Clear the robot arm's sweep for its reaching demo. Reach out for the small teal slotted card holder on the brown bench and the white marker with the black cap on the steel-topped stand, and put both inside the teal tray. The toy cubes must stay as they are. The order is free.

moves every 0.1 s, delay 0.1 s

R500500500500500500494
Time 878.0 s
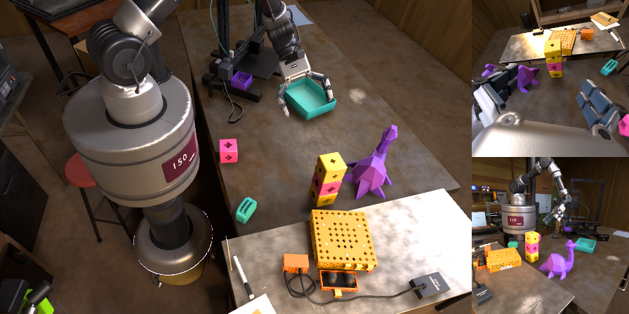C550 R555652427534556425408537486120e495548450

R496500493
R491500483501499501483
R484501470502498502500
R478502459502498503482
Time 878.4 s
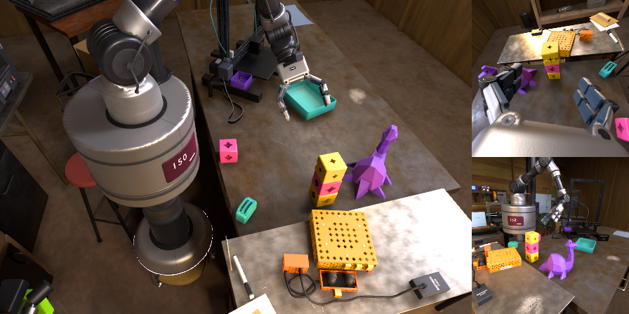C550 R552652423534557425408536486105e495546449

R474502452503497505500
R473502450504496507481
R473503450505496507500
R472505450506496508484
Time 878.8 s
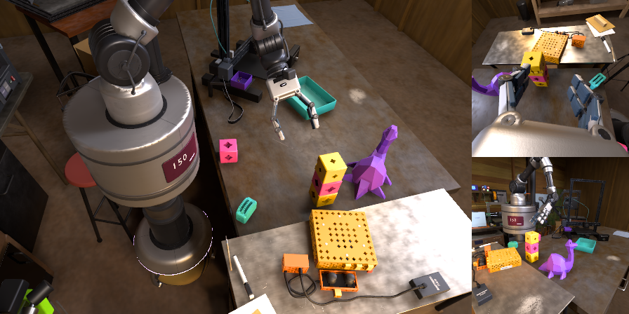C550 R542653403533563430406530482081e494537437

R472505450507496509500
R472506450507496509480
R473507451506496509500
R472508451506496510484
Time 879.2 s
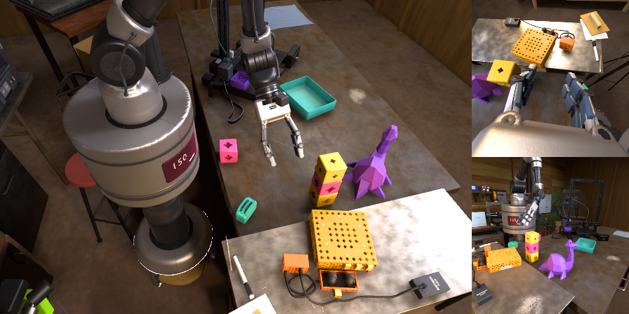C550 R531656382529574439404520479058e493530420

R473509452506495510500
R472510451507495509481
R473512451506496508500
R474514452506496508500
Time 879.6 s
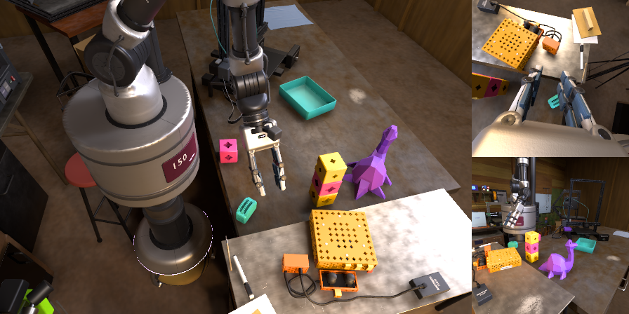C550 R520660361522582448404509473035e490527400

R474517453505495508500
R475518453505495507500
R476521453504496506500
R479524454504497505500
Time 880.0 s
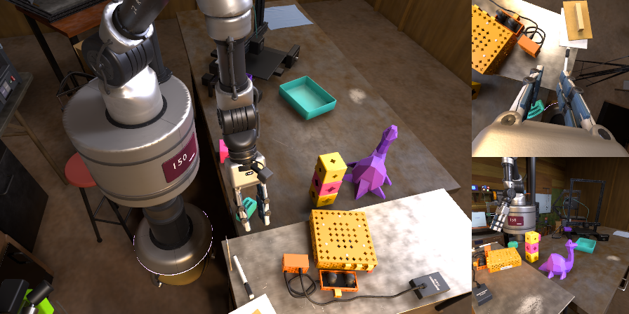C550 R510667341516588456406501467035e486529379

R484529459503498504500
R490531465503499503500
R495529476502499502500
R499523485501498501500
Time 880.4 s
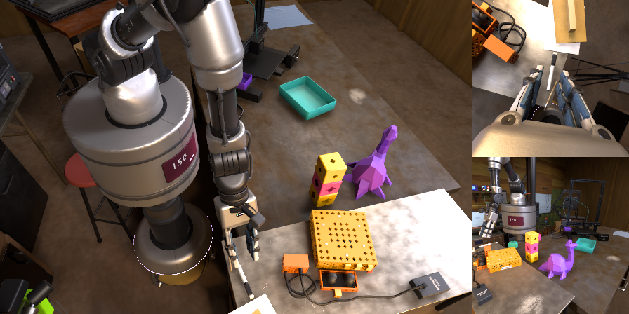C550 R504679324512591461407497464035e484539361

R501514494
hold
R501501500
hold
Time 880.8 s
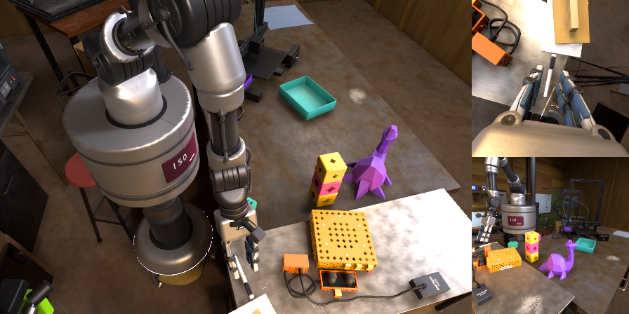C550 R504684322513592462407497462035e486545356

hold
R500504498
R500511495
R501516492
R502517492500501500500
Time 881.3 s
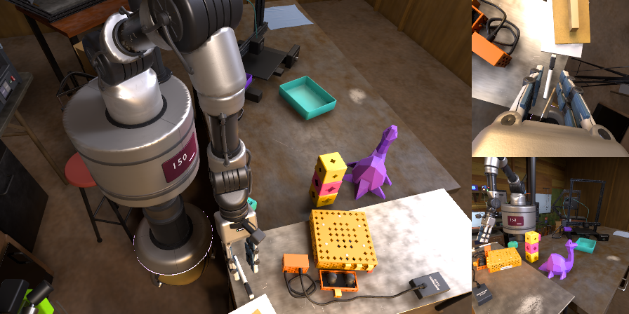C550 R504686321513592462407497462035e486547355

R501514494
R501511495
R501508497
R501503498
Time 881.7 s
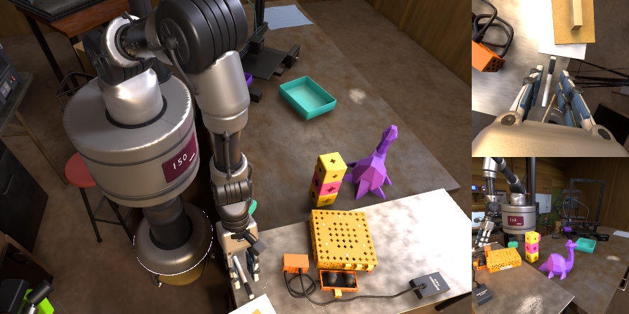C550 R505693318512592462407497463035e488553352

hold
hold
R500500500500500500464
hold
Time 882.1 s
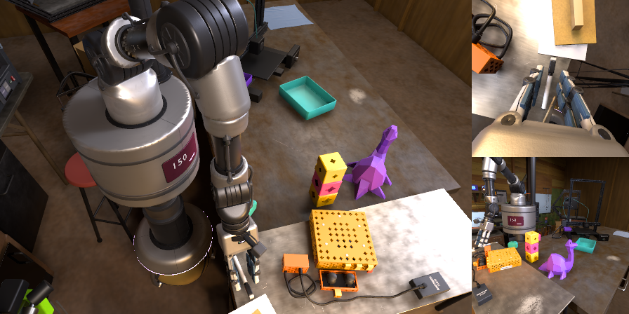C550 R505693318512592462407497463035e488554351

hold
hold
hold
hold
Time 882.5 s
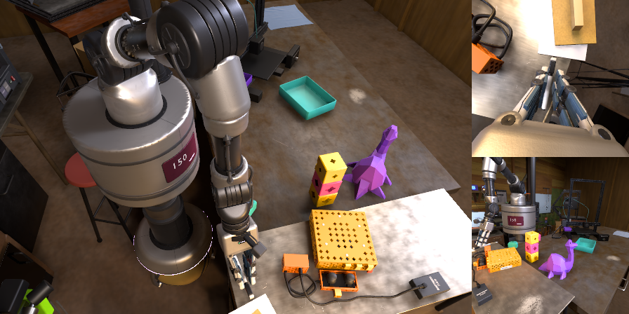C550 R505693317512591462407497463012e488554351

hold
hold
hold
R499494502
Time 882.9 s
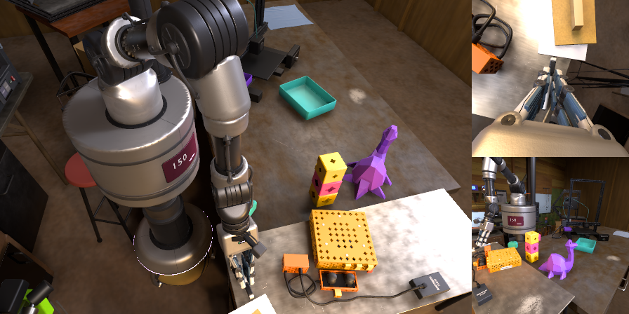C550 R505693317512592462407497463009e488554351

R498484505
R500472513
R502464522500499499500
R507466534500497500500
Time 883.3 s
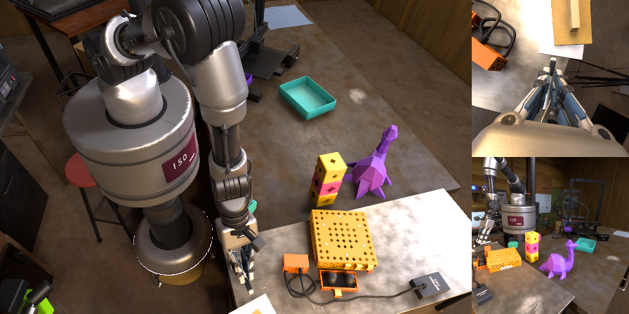C550 R505687320512591462407497463009e487548355

R512475545501495501500
R516484552501493501500
R518489555501492501500
R519493555501490502500
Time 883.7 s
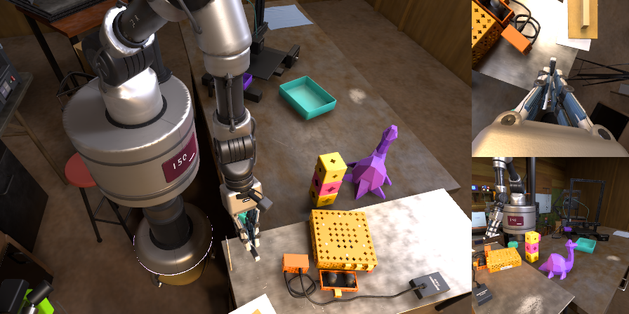C550 R509676337515592463410497457009e488536369

R520495556500489502500
R520497555500488501500
R520499556500486501500
R520500555501486502500
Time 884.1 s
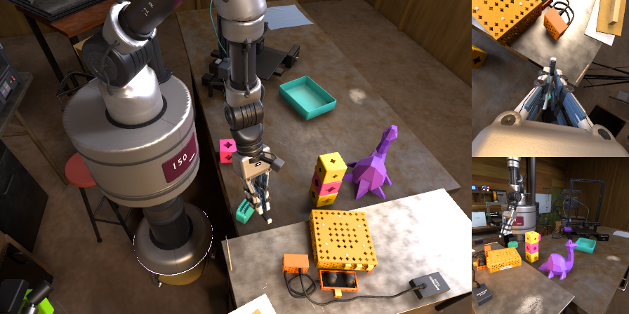C550 R516673360518592465417495444009e494533387

R520501555501486502500
R521501555501485501500
R521502555500485501500
R522502556500485501500
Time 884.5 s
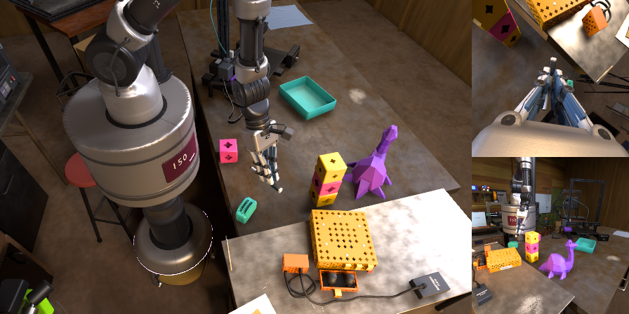C550 R524673383522592469430493429009e497533404

R522503556501486501500
R522502555502486500500
R522502554502485500500
R523502554501485500500
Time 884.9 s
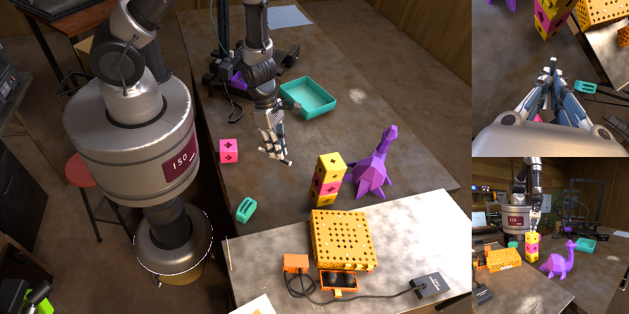C550 R532675407527593474447492416009e498535420

R523502554501486500500
R523502554501486500500
R524501554502485499500
R525502554502485499500
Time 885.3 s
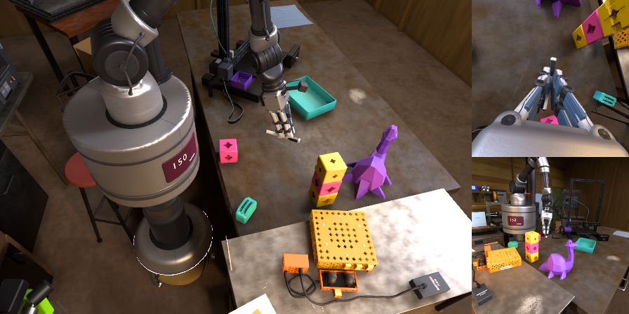C550 R541675429532593481465492407009e497538433

R526502554502485499500
R526502553502485499500
R527501553502485498500
R528501552501486498500
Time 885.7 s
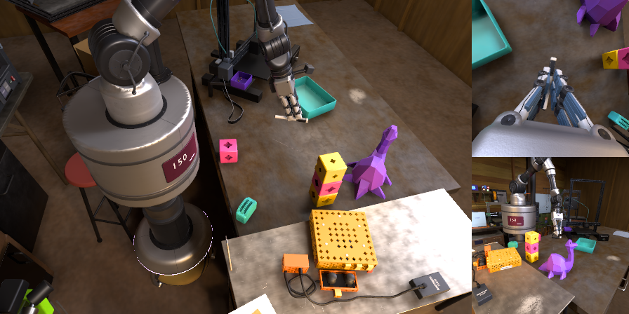C550 R551677452536593490486495401009e497543442

R529501551501486497500
R531501550501487497500
R533502549500489497500
R534503549500491497500
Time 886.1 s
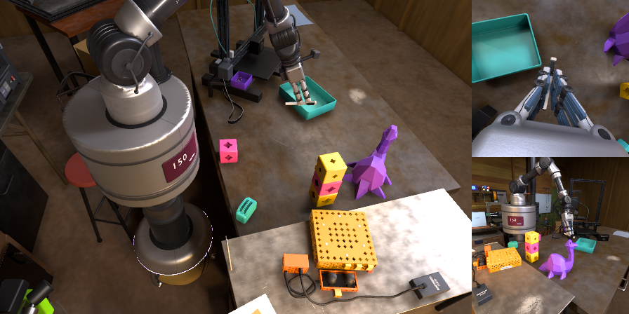C550 R562677474540592498505496400009e498550450

R534505548500492497500
R531509544501494498500
R527514539502496499500
R519518527502497501500
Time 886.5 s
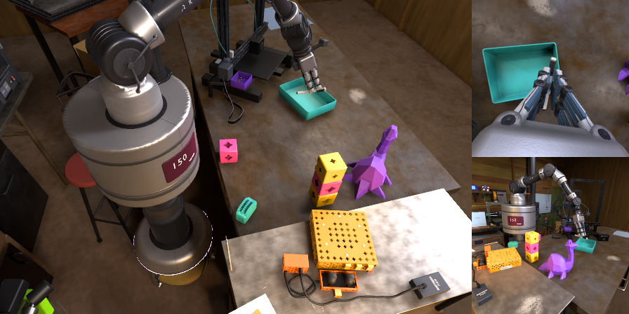C550 R575680494542591502516495401009e500564457

R510519512501498502500
R504515502
hold
R501501499500500500500
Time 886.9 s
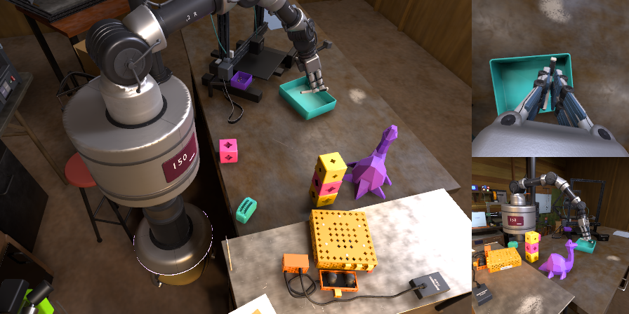C550 R580687502540592505519497402009e503577460

hold
hold
R500502499
R499510498
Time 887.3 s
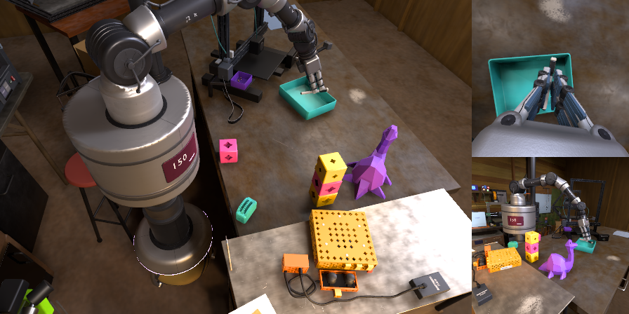C550 R580687501540592505519497402009e503577460

R499519497
R499527497
R500528499500500500500
R499525500
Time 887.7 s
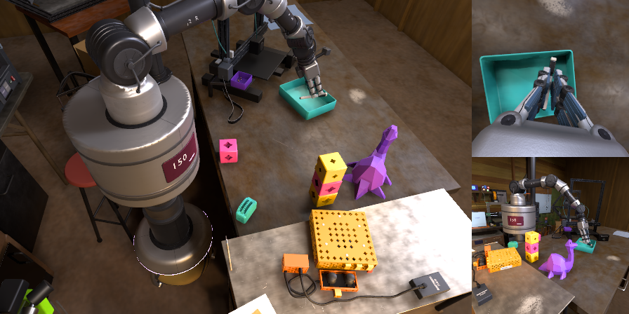C550 R580694500540592505519497402009e504582460

R500518500
R500511500
R500506500500500500514
hold
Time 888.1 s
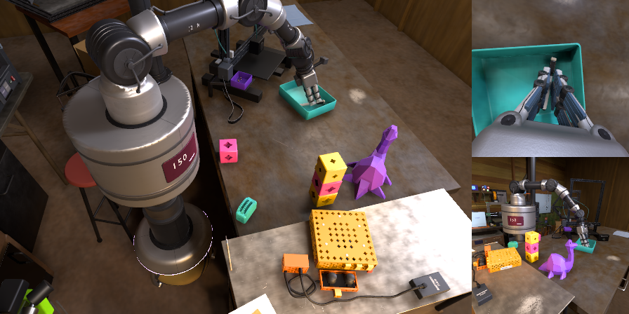C550 R580702500540592505519497402009e504589460

R500501500
hold
hold
hold
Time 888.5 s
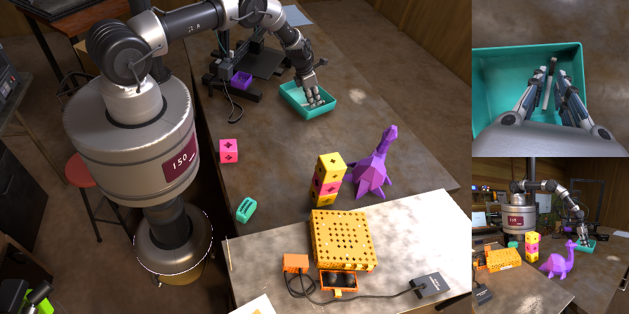C550 R580703500540592505519497402023e505590460

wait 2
R499489500500500499500
R498477500500501498500
R496461498500502497500
R492455492500504498500
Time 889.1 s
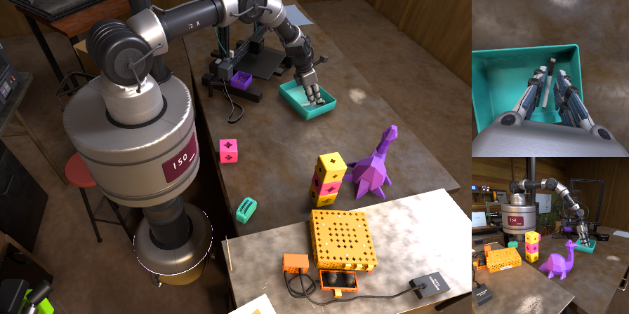C550 R580698500541591505519497402023e504585461

R486455480500508499500
R479463468500513501504
R477475461500517503500
R478485460500519503508
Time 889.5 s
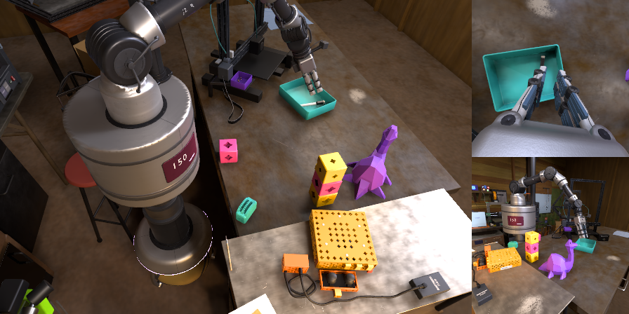C550 R574681493543590501508497400024e500564458

R479493462500520503500
R480497464500520503505
R482499466500520503500
R483500467500520502506
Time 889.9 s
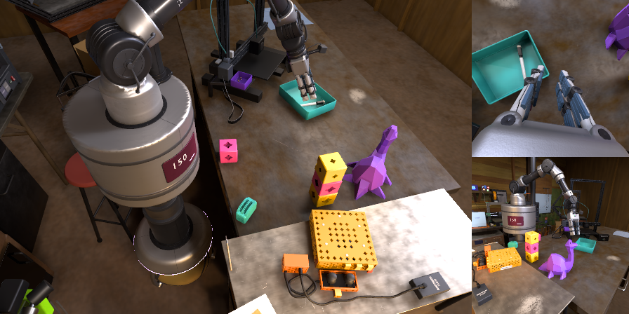C550 R565676477539592490481498402035e498554453

R483501468500521502500
R483501469500520501505
R483502469500520501500
R483501469500520500505
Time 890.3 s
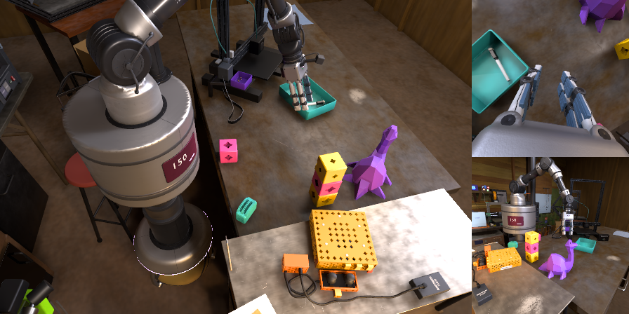C550 R559676464532593481454498411044e498550450

R483501469499520500500
R483501469499520500505
R483501469499520500500
R484501470500519500505
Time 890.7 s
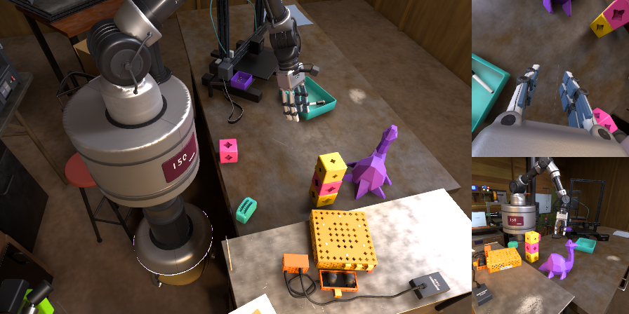C550 R552677450526593472430498428052e498548446

R483501469500519500500
R483501469500520500506
R483501469499520500500
R483501470499519500505
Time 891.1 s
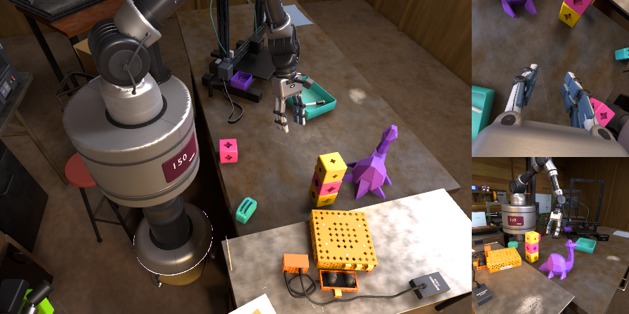C550 R545677438517593466413498451060e499545441

R483501470500519500500
R483501469500520499505
R483501469500520499500
R483501470500519499500
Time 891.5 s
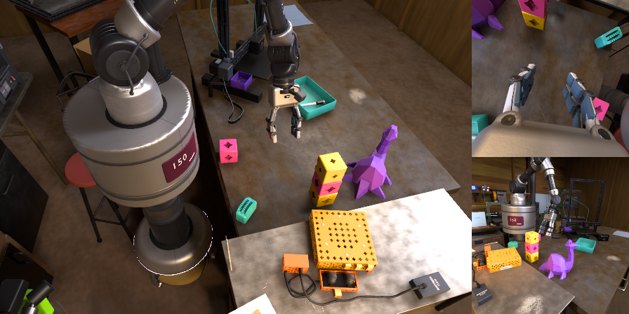C550 R538678424508592463403499478068e501544435

R483501470500519499500
R483501469500520499500
R483501469500520499500
R482501468500520499500
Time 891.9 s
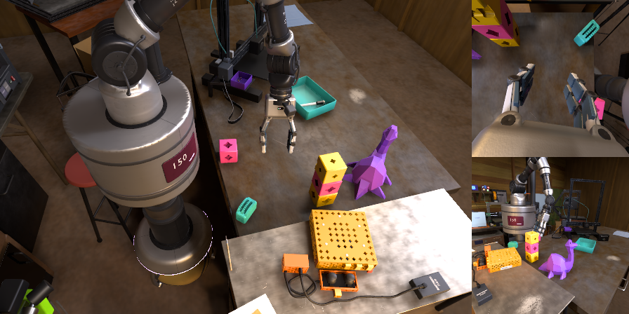C550 R531678412499593462400501506070e502542427

R481502466499519499500
R480503464499519499500
R477505460500519500500
R475507456500518500500
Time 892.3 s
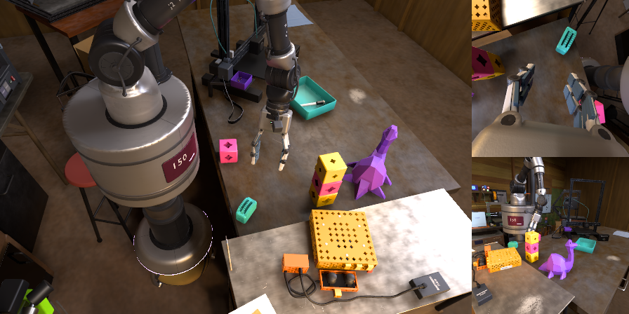C550 R524679397490593464406503534070e504542417

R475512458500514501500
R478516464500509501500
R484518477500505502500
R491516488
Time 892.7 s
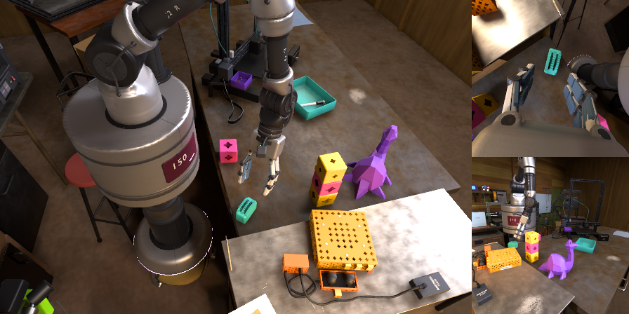C550 R514684380482593468415501553070e506544402

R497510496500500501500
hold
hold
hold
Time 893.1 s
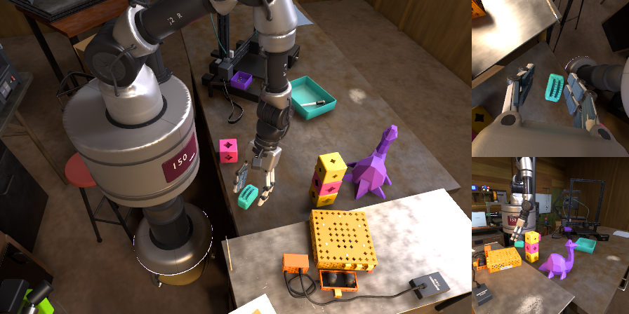C550 R511688377479593469416500554070e508548399

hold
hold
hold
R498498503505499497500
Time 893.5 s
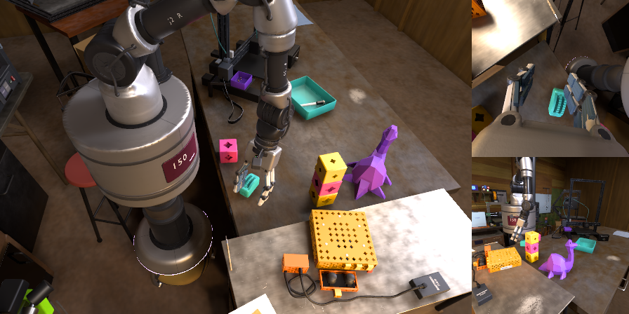C550 R511688377479593468416500554070e508548399

R496496507509499494500
R494495509513499492500
R493495510515500491500
R493494511516500490500
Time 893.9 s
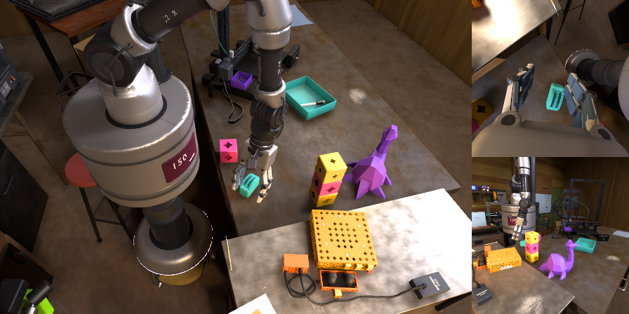C550 R510687379486597479415500553070e505544395

R493494512516500489500
R493496513516501490500
R494501514515501490500
R497508513516502490500
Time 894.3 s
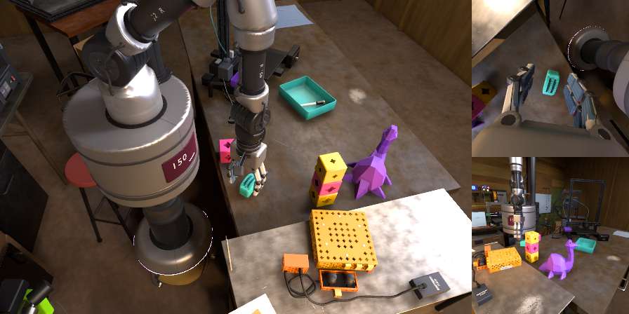C550 R507684384501600501415500553070e499539386

R501515511516502489500
R503521511515502490500
R506526511513502490500
R507529511509501493500
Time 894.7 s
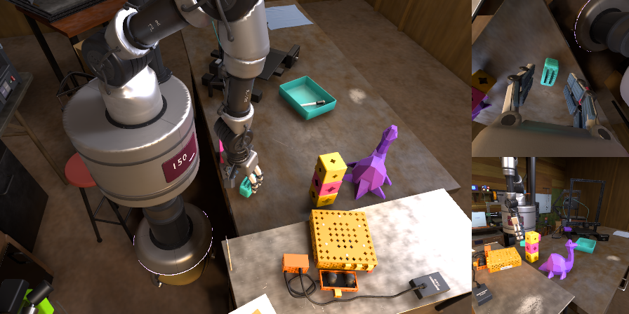C550 R507690389515596523417500556070e499546374

R507528509505501497500
R505523507502500499500
R503516505
R502509503
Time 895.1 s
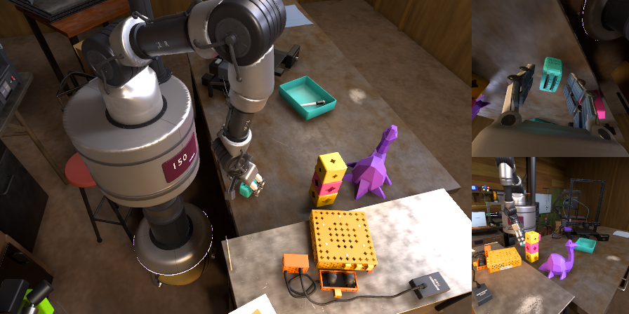C550 R510701393521593531418500557070e505560368

hold
hold
hold
R500500499500500500460
R500500500500500500460
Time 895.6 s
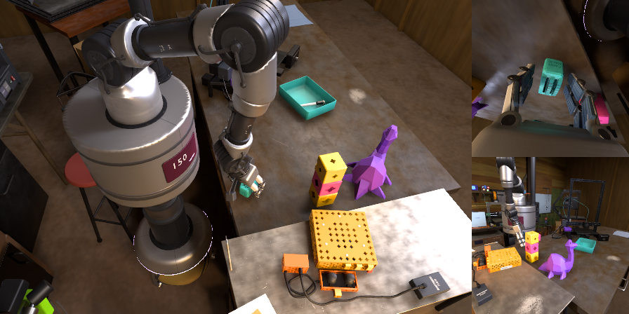C550 R510703394521593531417500556070e506562369

R500500500500500500460
R499500500500500500460
R500500500500500500460
R500500500500500500460
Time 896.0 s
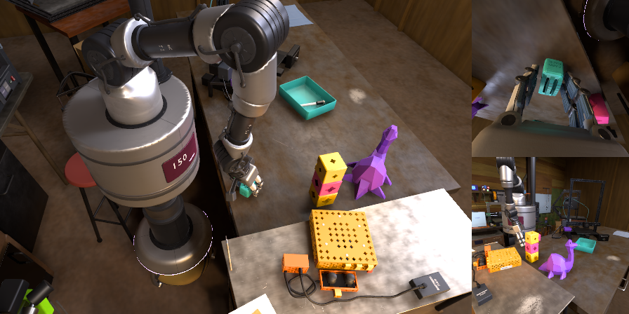C550 R510703394521593531417500556049e506562369

R500500500500500500460
hold
hold
hold
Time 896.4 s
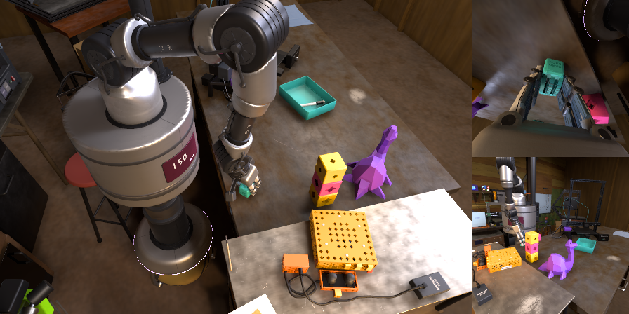C550 R510703394521593531417500556035e506562369

R500494499
R499484497499500500500
R498471496499501500500
R499459496498503499500
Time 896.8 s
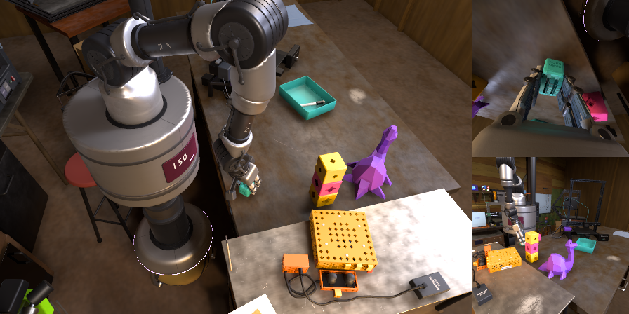C550 R510700393521593531417500556035e505559369

R504454506
R512457521499500499500
R519467536499499499500
R524479546500500499500
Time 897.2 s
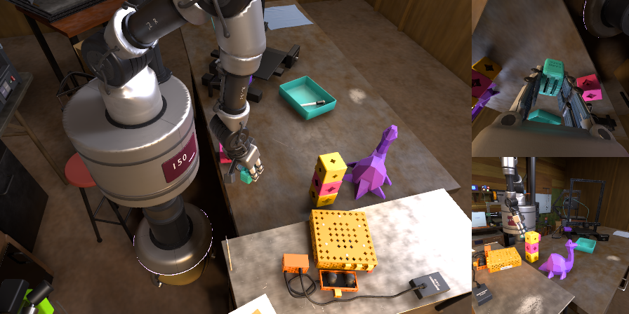C550 R512682396523593528419503558035e497540378

R526488550
R528494551502501499500
R527498551502502499500
R527500552501502499500
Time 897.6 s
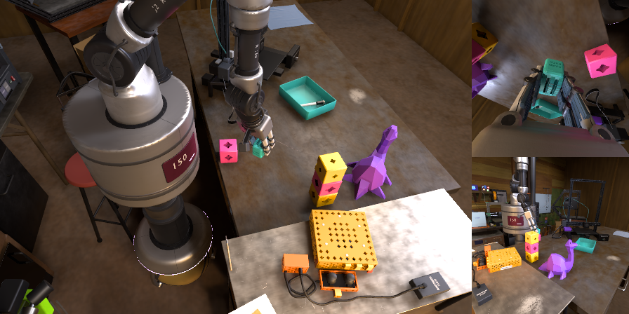C550 R522676416524593527419504559035e498534399

R527500552500502498500
R527500552500502498500
R526500551500503497500
R527500550499503497500
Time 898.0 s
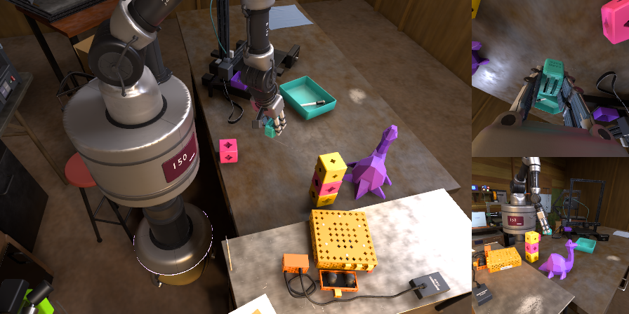C550 R533676438527593527421505562035e499536418

R527500551499503497500
R527500551498503497500
R527500551498503497500
R527500551498503498500
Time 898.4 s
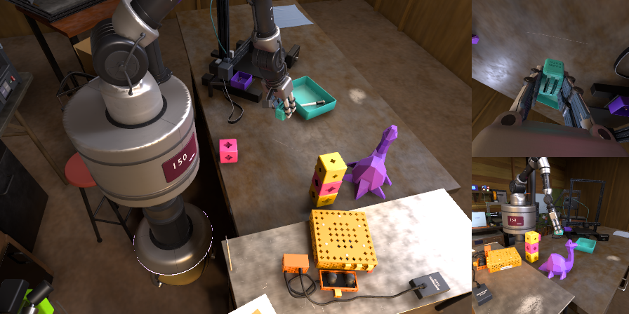C550 R544676459532592523425509565035e498540434

R527500550499503499500
R527500551500503500500
R527501551501502501500
R527501551502501502500
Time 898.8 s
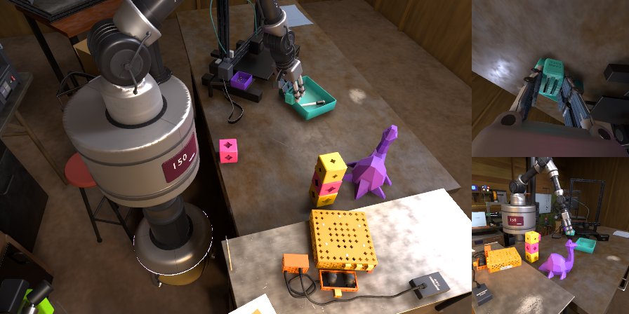C550 R554677481533592519428512568035e497547446

R526502552503500503500
R526504551504499502500
R524508548505498502500
R522512542505498501500
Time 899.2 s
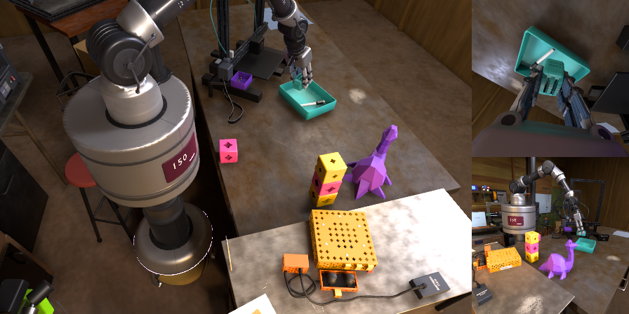C550 R565678502530593522428507569035e499559455

R516515530504498501500
R509518516503499502500
R503515504
hold
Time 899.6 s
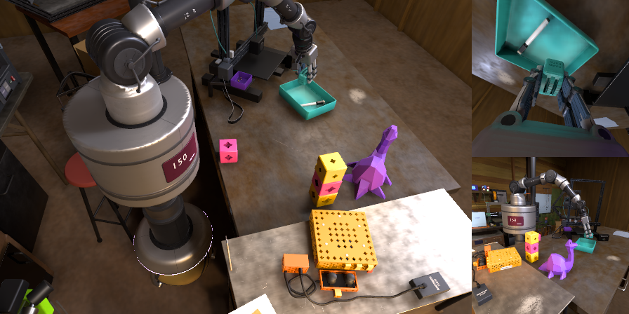C550 R571684516526593527426501567035e502574459

R501501498500500500500
hold
hold
hold
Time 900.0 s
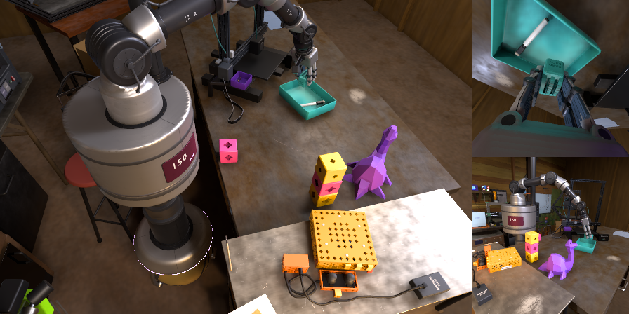C550 R571685516525593528426500567035e503576459

R500510499
R500521499
R500529499
R500530499
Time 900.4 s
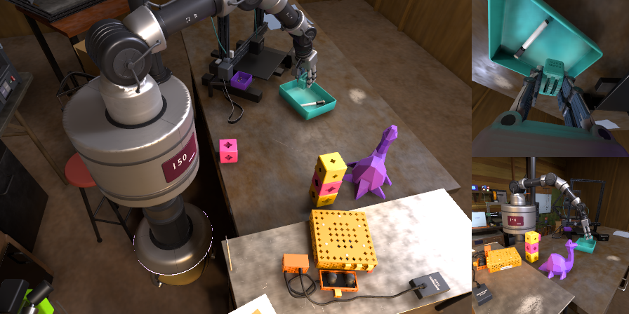C550 R571690516525593527426500567035e504579460

R500525499
R500519500
R500511500
R499507500500500500519
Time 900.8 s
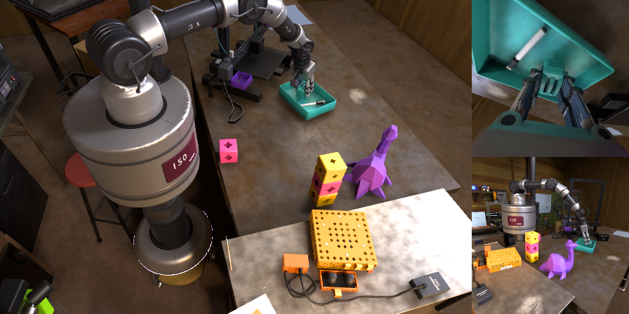C550 R572700515525593528426500567035e505588460

hold
hold
hold
hold
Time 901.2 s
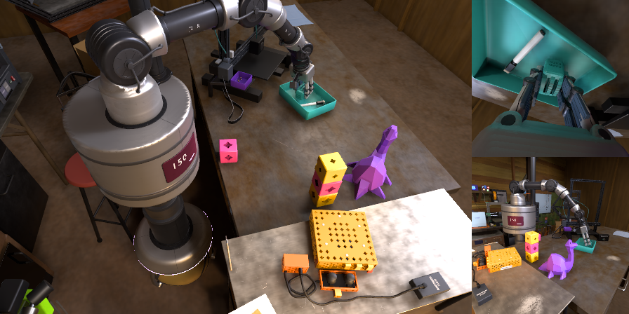C550 R571702515525593528426500567035e505590460

hold
hold
hold
hold
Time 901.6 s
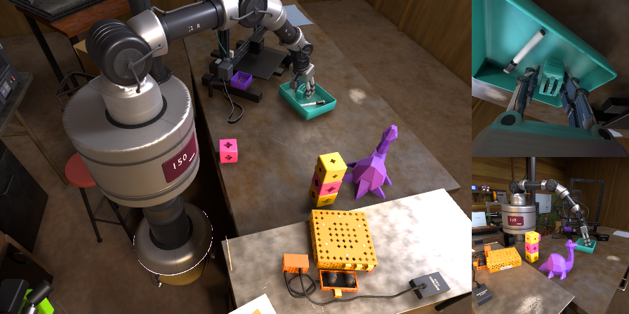C550 R571702515525593528426500567054e505590460

hold
R500490499
R499477498
R497462497
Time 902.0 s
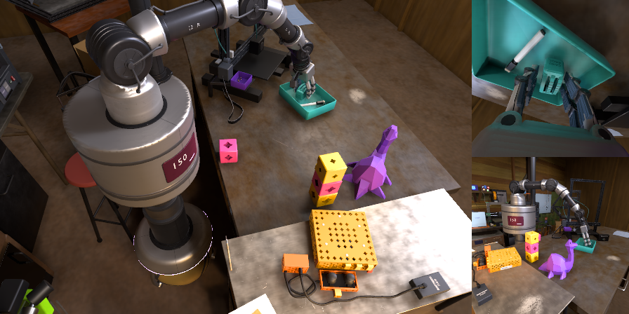C550 R572699515525593528426500567054e505588460

R493454495500500500514
R490448493
R485447490500500501515
R483450489
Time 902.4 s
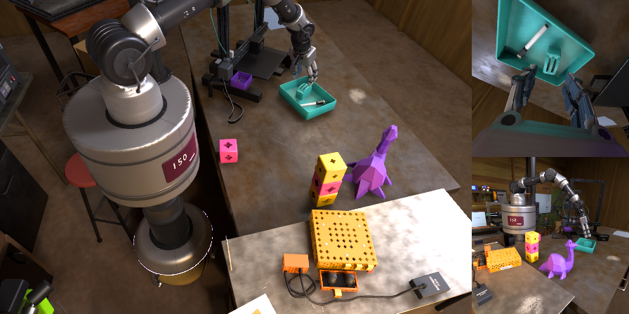C550 R568680513526592528426500568065e502570458

R483457489
R486469492
R490479494
R495490497
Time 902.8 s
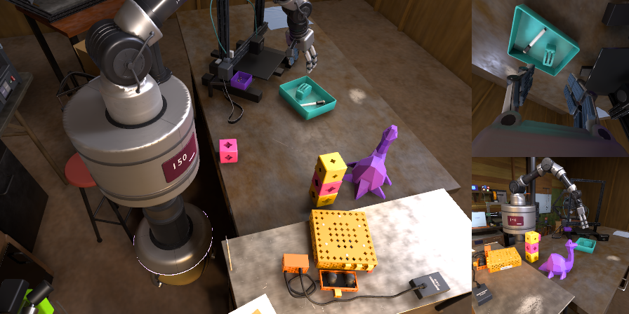C550 R562664509526592528426500568070e496552454

hold
hold
hold
hold
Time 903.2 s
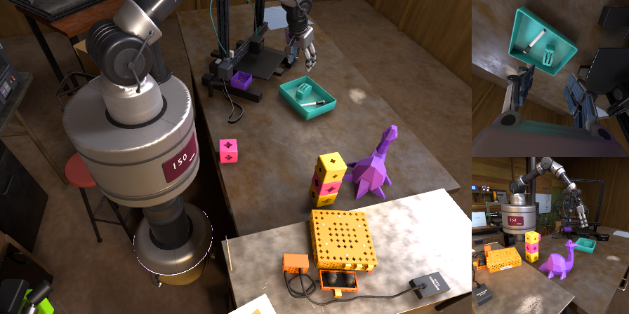C550 R561662508525593528426499568070e495549453

hold
hold
hold
hold
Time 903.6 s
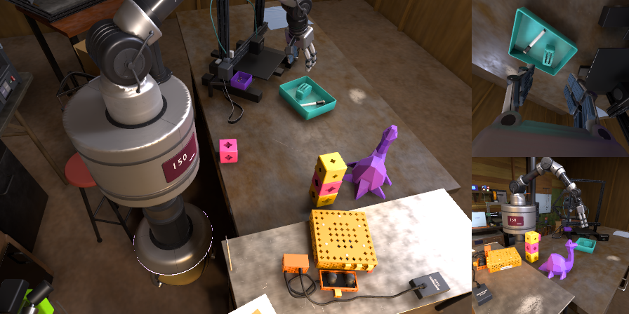C550 R561662508525593528426499568070e495549453

hold
hold
hold
hold
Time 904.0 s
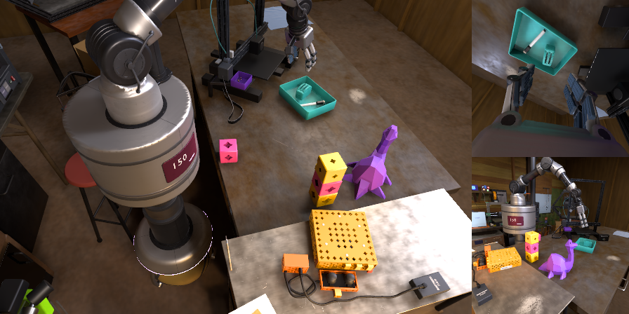C550 R561662508525593528426500567070e495549453

done
